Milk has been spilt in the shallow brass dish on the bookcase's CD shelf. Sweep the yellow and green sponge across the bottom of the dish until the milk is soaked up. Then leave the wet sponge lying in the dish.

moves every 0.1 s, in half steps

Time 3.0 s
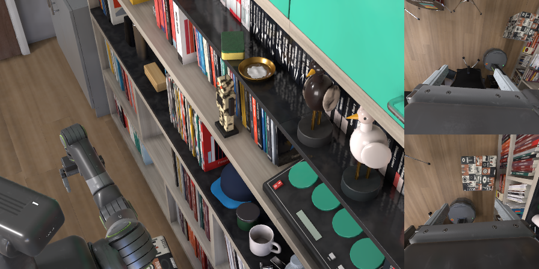C545 R391873569500600500590500543110e428844511 L237771428500600500590500543110e287729374

R503498499 L505498498
R510492507501498498500
R520484523503492495500
R535472543505486489500
R547456563505482485500
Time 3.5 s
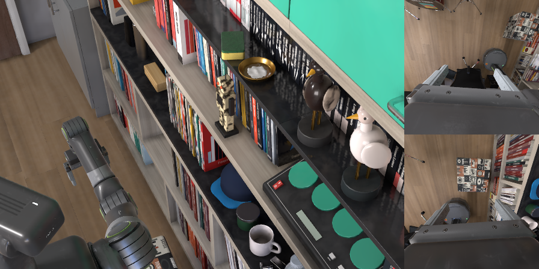C545 R396869576506600503586493550110e429840514 L237771428500600500590500543110e287729374

R559442571505478480500
R569432573504474478500
R573424569503474475500
R577418562501474474500
R578414551500474473500
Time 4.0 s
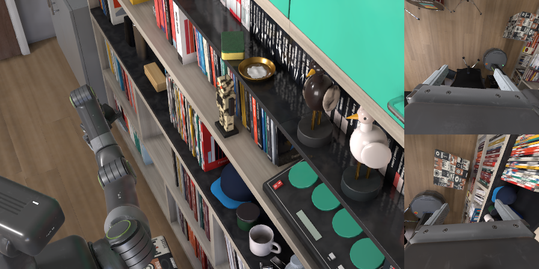C545 R415849596528596508568474569110e430818526 L237771428500600500590500543110e287729374

R580408541498474472500
R582406533497476474500
R581406526494478475500
R582404520493478474500
R580402514493478474500
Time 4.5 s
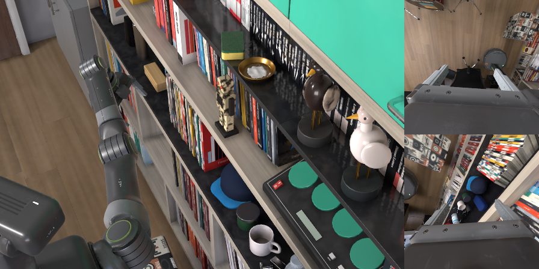C545 R437823605548587512543465583110e432799531 L237771428500600500590500543110e287729374

R580402510491480473500
R580400505490480475500
R579400498489480477500
R580400492488482474500
R579398489487484476500
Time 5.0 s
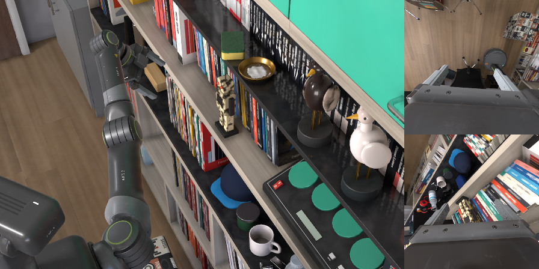C545 R458795606565575513518468593110e437784533 L237771428500600500590500543110e287729374

R576398486486484478500
R575400479485486477500
R575402474482486478500
R577404470482488478500
R583408467479490479500
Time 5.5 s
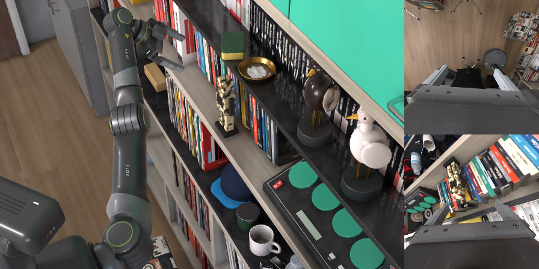C545 R479767601578562511500482598110e444771532 L237771428500600500590500543110e287729374

R585420468478490481500
R583436471480492481500
R571454477483494485500
R554472484487496489500
R531486491493498492500
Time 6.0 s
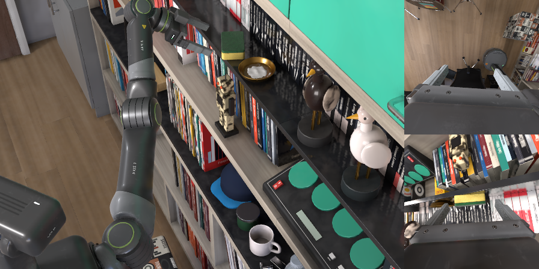C545 R497753596585552507492499600110e452764530 L238771428500600500590500543110e287729374

L502500496
hold
hold
hold
hold
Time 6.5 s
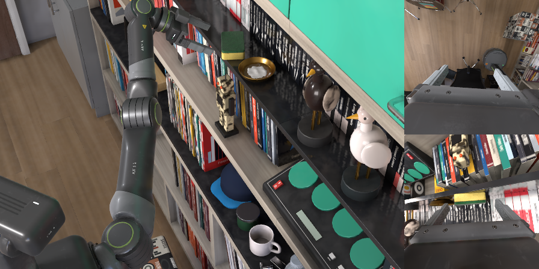C545 R497753596586551507492500600110e453764530 L237771428500600500590500543110e287729374

R517506493500500504500
R533512492500500509500
R542516491500500509500
R544518492499502506500
R540516495500502504500
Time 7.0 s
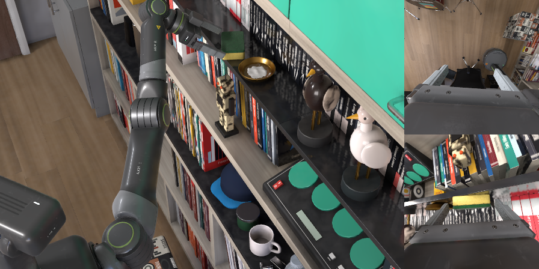C545 R506756595582556505493500600110e458764530 L238771428500600500590500543110e287729374

R535512497
R527510495
R523508493499500502500
R516506494
hold
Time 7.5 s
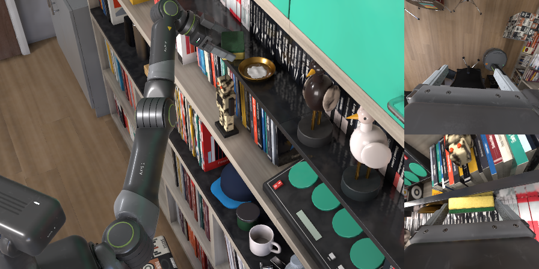C545 R512759595582558505494500600110e462764529 L238771428500600500590500543110e287729374

hold
R500500496502500501463
hold
hold
hold
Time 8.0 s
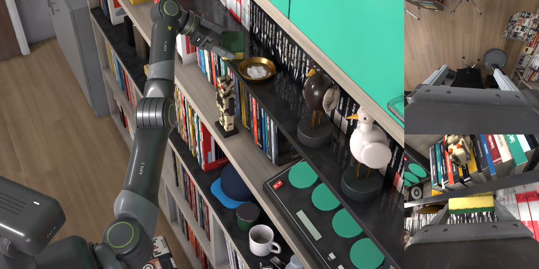C545 R512759596581558505494500600090e462764529 L238771428500600500590500543110e287729374

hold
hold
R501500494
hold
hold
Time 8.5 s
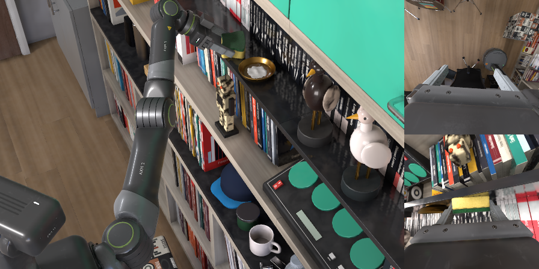C545 R512758596581558505494500600075e462764529 L238771428500600500590500543110e287729374

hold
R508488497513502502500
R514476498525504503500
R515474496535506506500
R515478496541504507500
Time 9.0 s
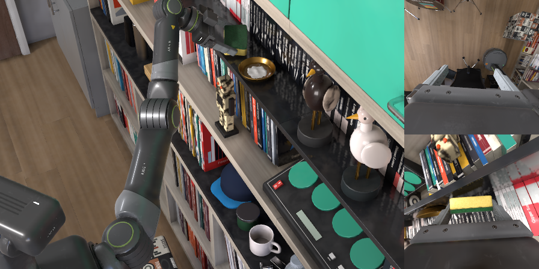C545 R514754596580558515497478598089e464764529 L238771428500600500590500543110e287729374

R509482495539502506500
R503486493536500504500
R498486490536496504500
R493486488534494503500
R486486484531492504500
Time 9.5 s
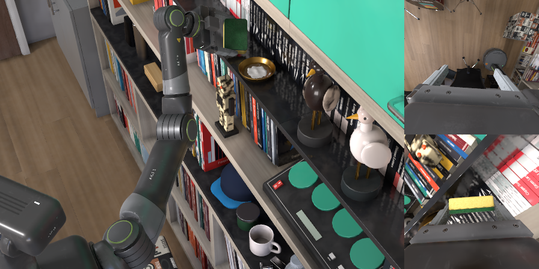C545 R513750595577552537496446584095e474777529 L238771428500600500590500543110e287729374

R478488481531488504500
R474490476530484506500
R472490475531482510500
R476490473531482524500
R486490473528482538500
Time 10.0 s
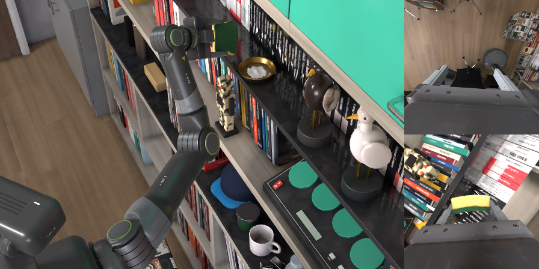C545 R506747589562546563493422563075e488786524 L238771428500600500590500543110e287729374

R507488477524490552500
R523486480519498558500
R531486477515502561500
R530488470513506560500
R521490452511510559500
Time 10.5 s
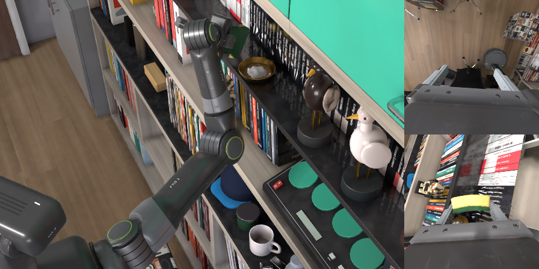C545 R512744582533561572538422549075e504776513 L238771428500600500590500543110e287729374

R513494433508514557500
R503502411502518546500
R498510394497522534500
R506512387490530522500
R517510391485536513500e544442395
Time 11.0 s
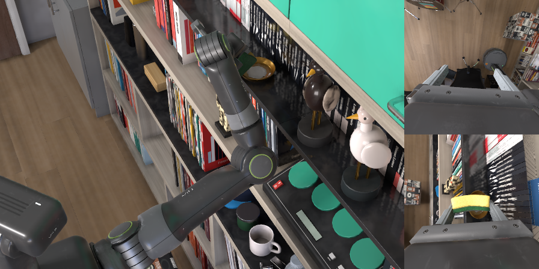C545 R514745556527571565572441535075e522767490 L238770427500600500590500543110e287729374

R521504410484538506500e527414380
R522496428487538500500e506416405
R522488446490538497500e486424429
R526484466494540495500
R525480485497540492500
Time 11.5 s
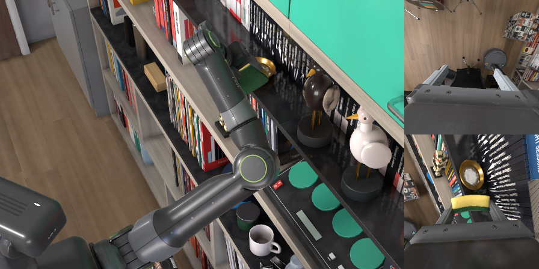C545 R520743542549576543580441511075e522745466 L238771428500600500590500543110e287729375

R522480506501536489500
R519484525503532486500
R517490537505528485500
R518492545508526484500
R520494550508524484500
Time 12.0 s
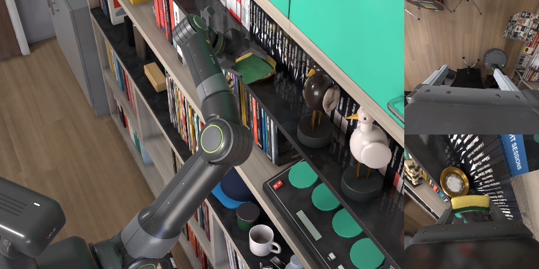C545 R525740551570566528571431485075e506727467 L238771428500600500590500543110e287729375

R520498554509524482500
R519500556510524480500
R518502551509520482500
R513502542510516485500
R510502525508510488500
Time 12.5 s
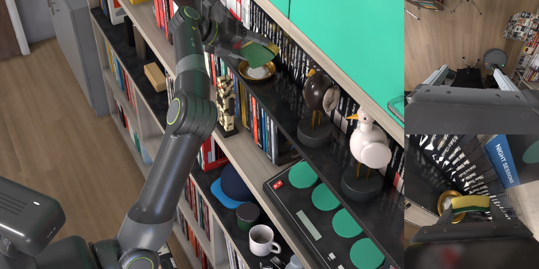C545 R528740566584552517554423467075e488723483 L238771428500600500590500543110e287729374

R507500508504504495500
hold
hold
hold
hold
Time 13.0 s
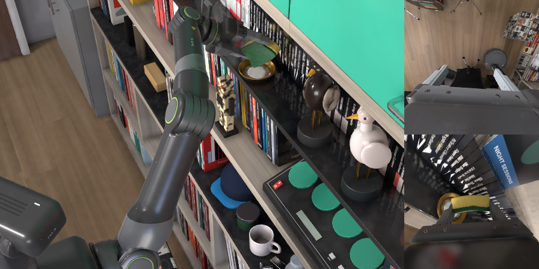C545 R529740566584551517553423465075e487723484 L238771427500600500590500543110e287729374

hold
R502500496
hold
hold
hold
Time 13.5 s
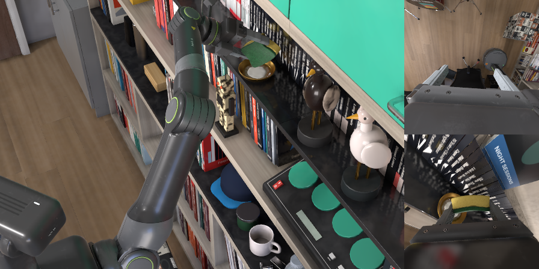C545 R529740566584551517553423465075e487723484 L238771428500600500590500543110e287729374

hold
R505510494500502500500
R510520494499504502500
R513524491502504505500
R513524491505502507500
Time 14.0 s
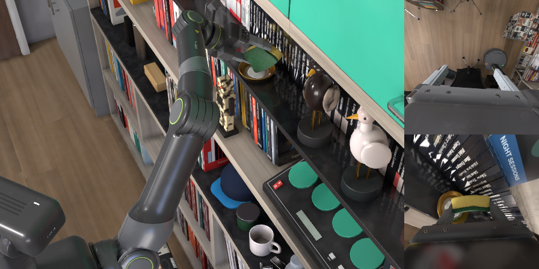C545 R531745565584553515554424463075e490725484 L238771428500600500590500543110e287729374

R509518491504500506500
R503512493
R499508497503500504500
R495504502505500507500
R489502504509500513500
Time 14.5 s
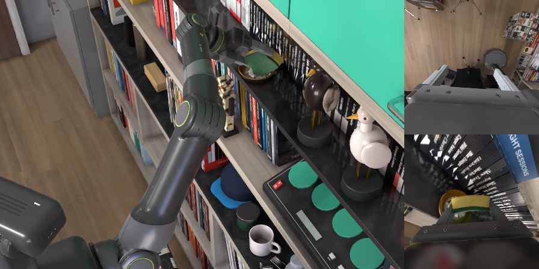C545 R531748565580557517559429461075e492725483 L238771428500600500590500543110e287729374

R488502506512500517500
R492502503510500516500
R496500500506500512500
R501498498501500503500
R508494497496500494500
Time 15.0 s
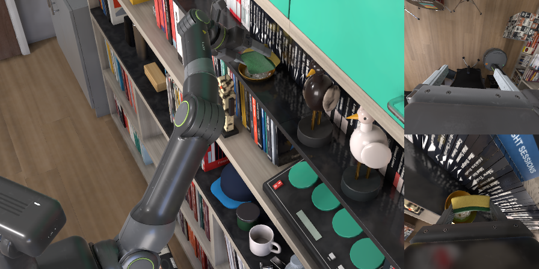C545 R529748567575563520564437457075e492725483 L238771428500600500590500543110e287729374

R515494496492500485500
R522494495487500480500
R525496494485500480500
R523498493488500479500
R519500494490500484500
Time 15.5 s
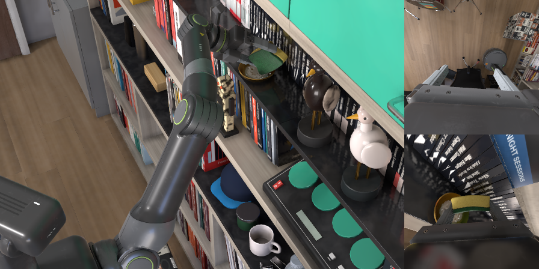C545 R535747566585550514551422465075e492726485 L238771428500600500590500543110e287729374

R514502494494500490500
R507502499500500500500
R499502506506500510500
R492502512513500520500
R487502514516500526500
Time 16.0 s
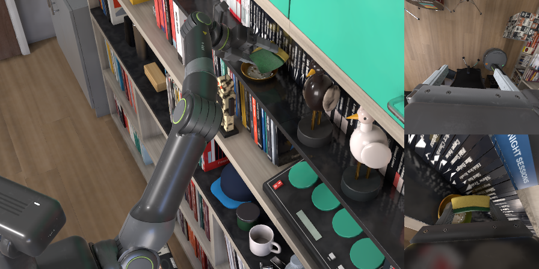C545 R535748568581556516557428461075e491727486 L238771428500600500590500543110e287729374

R481504511518500527500
R479504506519498525500
R483502498513498520500
R487502494507500512500
R495498491502500501500
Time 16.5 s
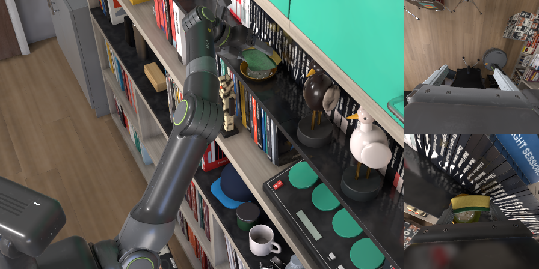C545 R530748569571566524569444454075e491726484 L238771428500600500590500543110e287729374

R502494487494500490500
R506492478486500482500
R508494470482500473500
R510496465483500472500
R510496465485500477500
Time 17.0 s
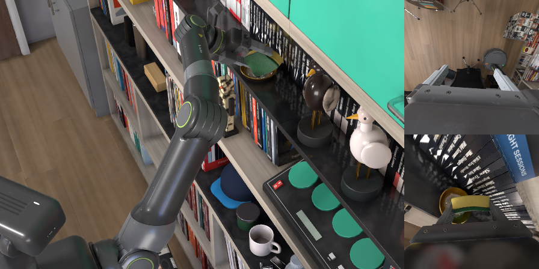C545 R531747563583553516555425463075e493725482 L238771428500600500590500543110e287729374

R509498473488500483500
R504500482493500488500
R499502488498502499500
R492504494506502510500
R485504499513500520500
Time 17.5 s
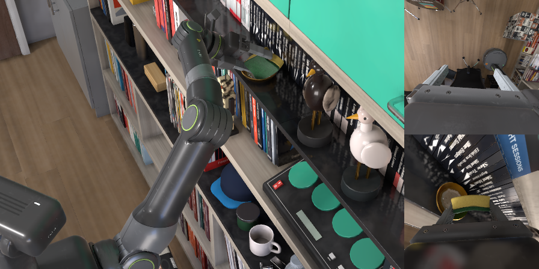C545 R531747561584552515553424464075e496726480 L238771428500600500590500543110e287729374

R481504502516500526500
R481502506518500527500
R485502513516500526500
R489502514513500520500
R495502511507500512500
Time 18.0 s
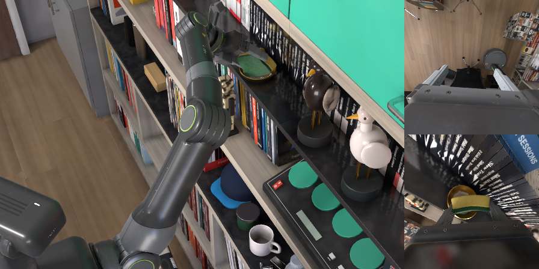C545 R526748564571566523568443454075e495725479 L238771428500600500590500543110e287729374

R503498504503500504500
R508494497496500494500
R514494494490500484500
R521494493486500478500
R524496492483500476500
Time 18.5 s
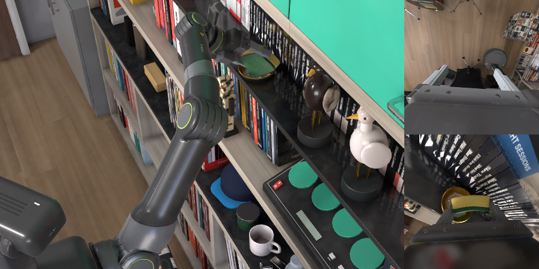C545 R529747564579559518561432459075e494725481 L238771428500600500590500543110e287729374

R524496492482500473500
R524496492484500474500
R521498493485500477500
R517500493489500481500
R510502494494500488500
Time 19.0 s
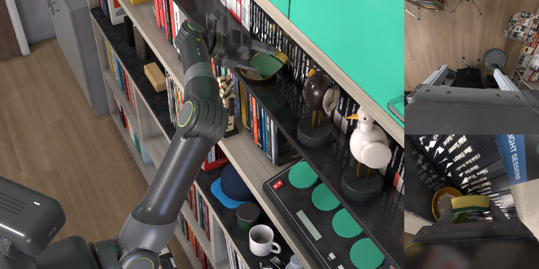C545 R535747563590543511544416470075e494727483 L238771428500600500590500543110e287729374

R502502496500500500500
R496502500505500509500
R489500504510500516500
R485500508515500523500
R481502511520500527500
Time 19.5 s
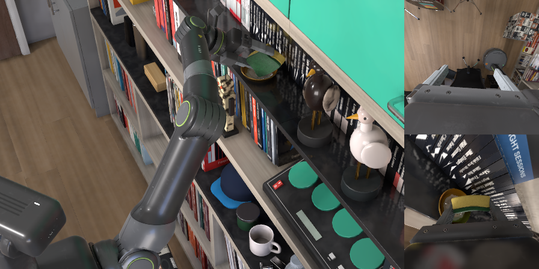C545 R532747565583554516555425463075e493726483 L238771428500600500590500543110e287729374

R480504510521500530500
R480504508519498529500
R483504507516498526500
R488504506513500520500
R494502504507500512500
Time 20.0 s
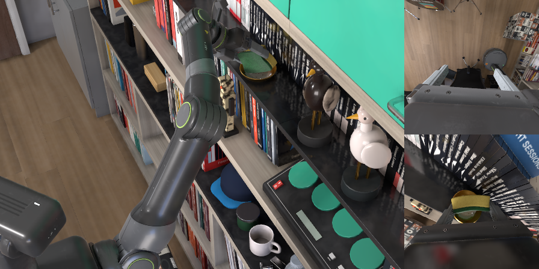C545 R527749568569568525570447453075e493725482 L238771428500600500590500543110e287729374

R501496498501500503500
R507490495495500491500
R509482491489500481500
R510476489483500476500
R511474492482500473500
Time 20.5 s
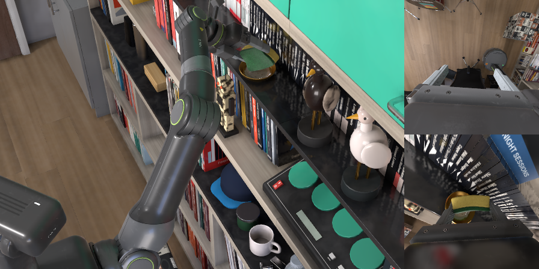C545 R529744567577560519562433459075e490724483 L238771428500600500590500543110e287729374

R509474495482500473500
R509478495488500479500
R509486495493500488500
R507494495496500494500
hold
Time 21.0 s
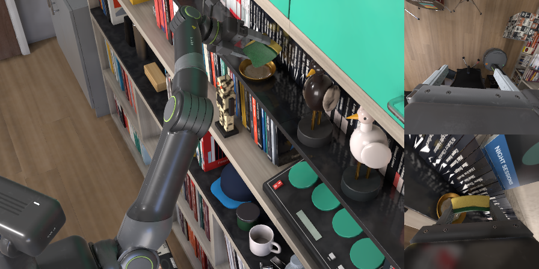C545 R530741567585550514552422465075e486724486 L238771428500600500590500543110e287729374

hold
hold
R506508492495500496500
R512516488492500489500
R520522487488500483500
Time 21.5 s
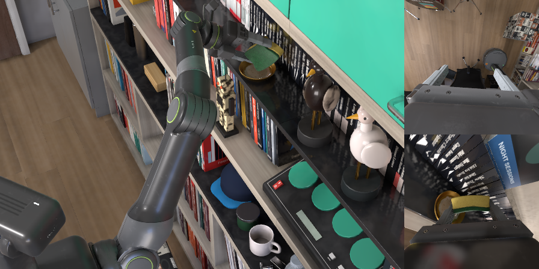C545 R532743565588546512547417469075e488725485 L237771428500600500590500543110e287729374

R524522487487500480500
R519518489490500484500
R511514492494500490500
R503508495
R495504496502500505500
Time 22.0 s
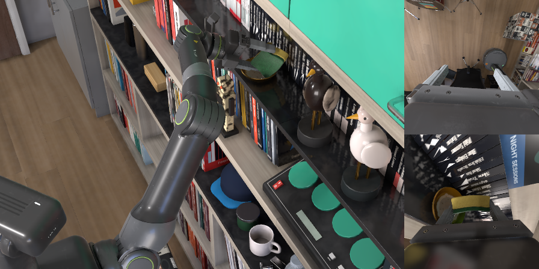C545 R535747564592537510539411475075e492727485 L238771428500600500590500543110e287729374

R488500497507500512500
R488498497510500516500
R490498497511500514500
R493500497508500511500
R498498495501500503500
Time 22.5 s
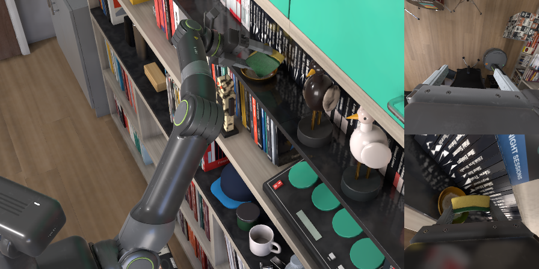C545 R532747564587547513548418468075e492726484 L238771428500600500590500543110e287729374

R502494492497500496500
R503496490495500493500
R506498487494500490500
R506500487495500491500
R505502489
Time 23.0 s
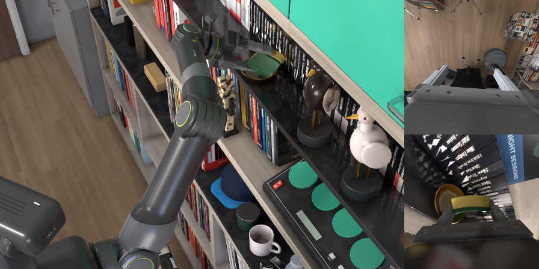C545 R532747562591541511542414472075e493726483 L238771428500600500590500543110e287729374

R500502496501500503500
R496502500506500510500
R492500503509500513500
R492498503509500513500
R495496502505500509500
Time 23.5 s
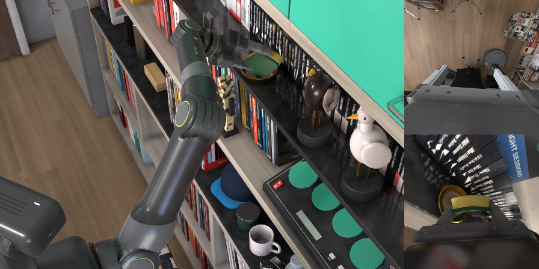C545 R531747563586549514550420467075e492725483 L238771428500600500590500543110e287729374

R499492502502500505500
R500486504503500504500
R501482507
R501480507
R501478507502500501500
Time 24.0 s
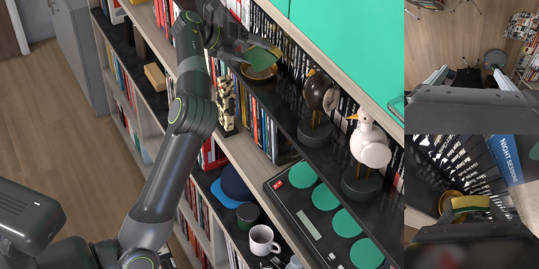C545 R531743566585550514552421466075e489724485 L238771428500600500590500543110e287729374

R501480507
R501486503502500501500
hold
hold
R503498495
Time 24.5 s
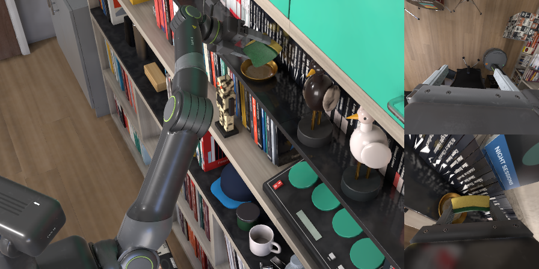C545 R530740567585551515552422465075e486724486 L238771428500600500590500543110e287729374

hold
hold
hold
hold
R502498496
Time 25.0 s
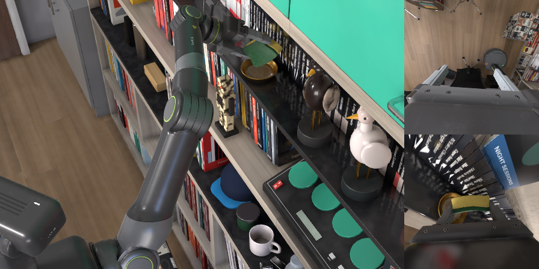C545 R530740567585551515552422465075e486724486 L238771428500600500590500543110e287729374

hold
hold
R502502496491492500500
R499504497479484497500
R498508499468474493500
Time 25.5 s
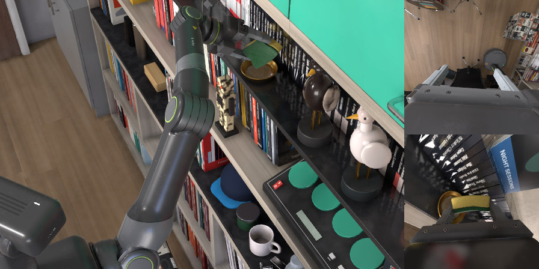C545 R530741567585551516553418479075e487724485 L238771428500600500590500543110e287729374

R499512502458464491500
R498512504452458490500
R496512503448456488500
R497510501448456488500
R497506501447456490500
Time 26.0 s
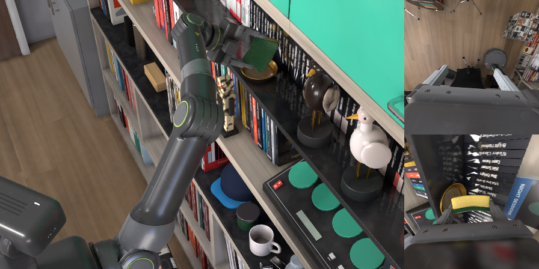C545 R529744569581552526540418540075e492724482 L238771428500600500590500543110e287729374

R497504501447456490500
R497506501448456488500
R497508501448456488500
R497508501448456488500
R499510502450458489500
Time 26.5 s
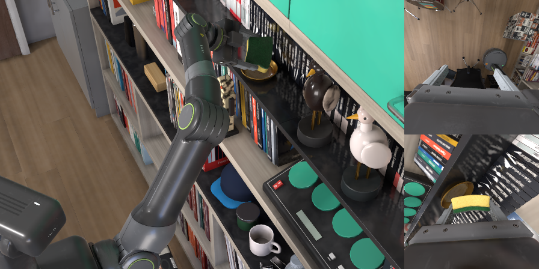C545 R528746570575558531505449586075e494725480 L238771428500600500590500543110e287729374

R500514500453460491500
R498518499461468492500
R498520499471474495500
R501518498478480496500
R502514496484486497500
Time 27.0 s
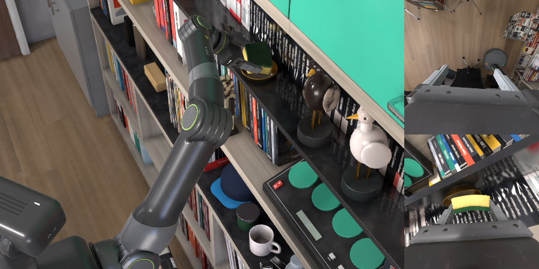C545 R528752571571564531478478595075e496726481 L238771428500600500590500543110e287729374

R502510496492494498500
R502502496498498499500
hold
hold
R502500496500500500530
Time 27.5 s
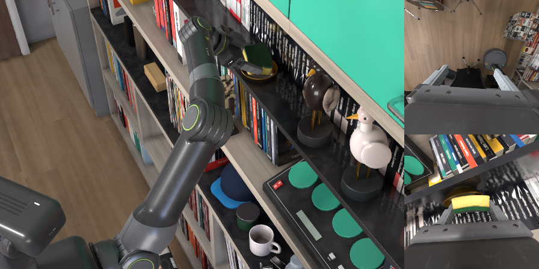C545 R528752571570564531476480595075e496727481 L238771428500600500590500543110e287729374

hold
hold
hold
hold
hold
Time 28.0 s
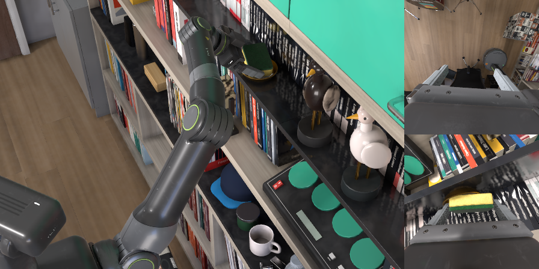C545 R528753571570564531476480595105e496727481 L238771428500600500590500543110e287729374

hold
hold
R500496496
R494480495
R488464492499500497500
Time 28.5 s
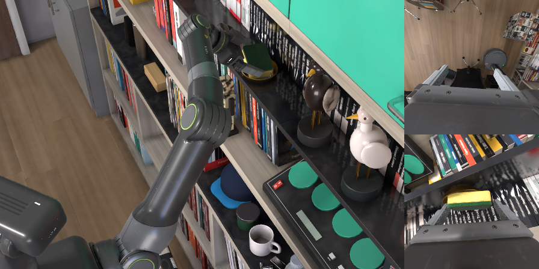C545 R527750570571564531476480595105e495726481 L238771428500600500590500543110e287729374

R479460488495492496500
R469464485493484497500
R466476483491476496500
R468488484488470492500
R470494483486470491500
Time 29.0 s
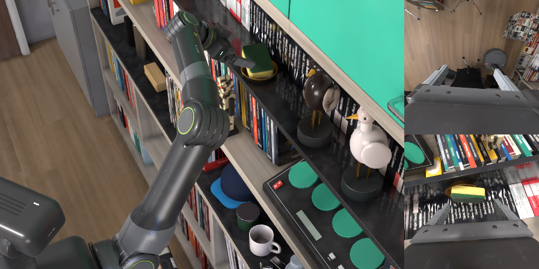C545 R518743567567563540456491589105e495722475 L238771428500600500590500543110e287729374

R469496485487470494500
R473496487489472495500
R477496489489478495500
R486498493495488497500
hold
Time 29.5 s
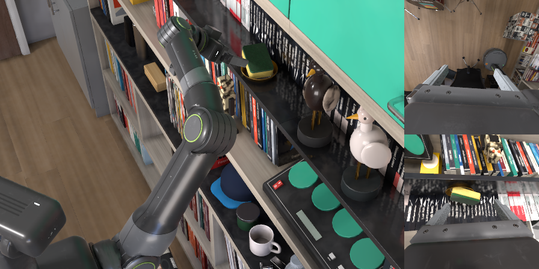C545 R511742565562563547439500579105e498722470 L238771428500600500590500543110e287729375

hold
hold
hold
hold
R504498495
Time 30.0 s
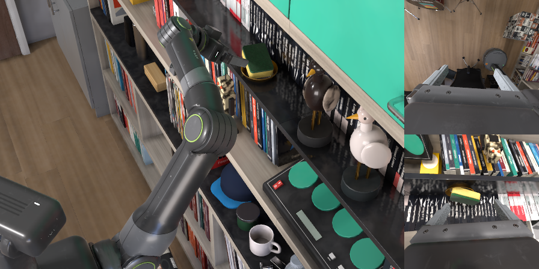C545 R512742565562563547439500580105e498722470 L238771428500600500590500543110e287729374

hold
hold
hold
hold
hold
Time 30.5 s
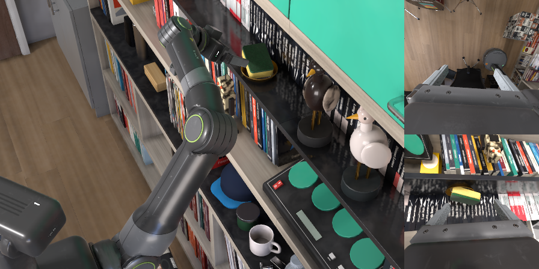C545 R512742565562563547440500580105e498722470 L238771428500600500590500543110e287729374

hold
R502500496
hold
hold
hold
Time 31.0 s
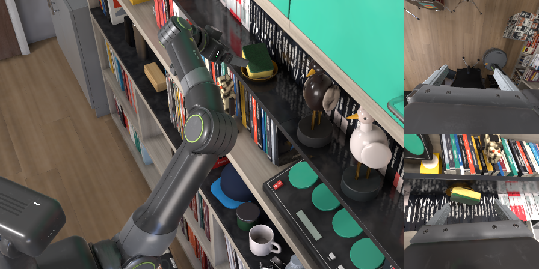C545 R512742565562563547440500580105e498722470 L238771428500600500590500543110e287729374

hold
hold
hold
hold
hold
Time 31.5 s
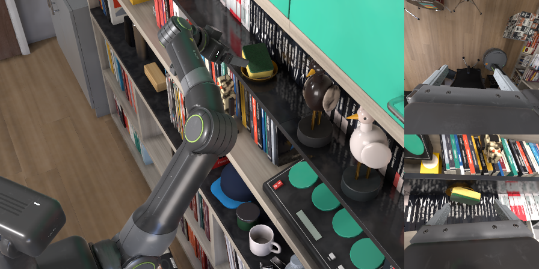C545 R512742565562563547440500580105e498722470 L238771428500600500590500543110e287729374

done
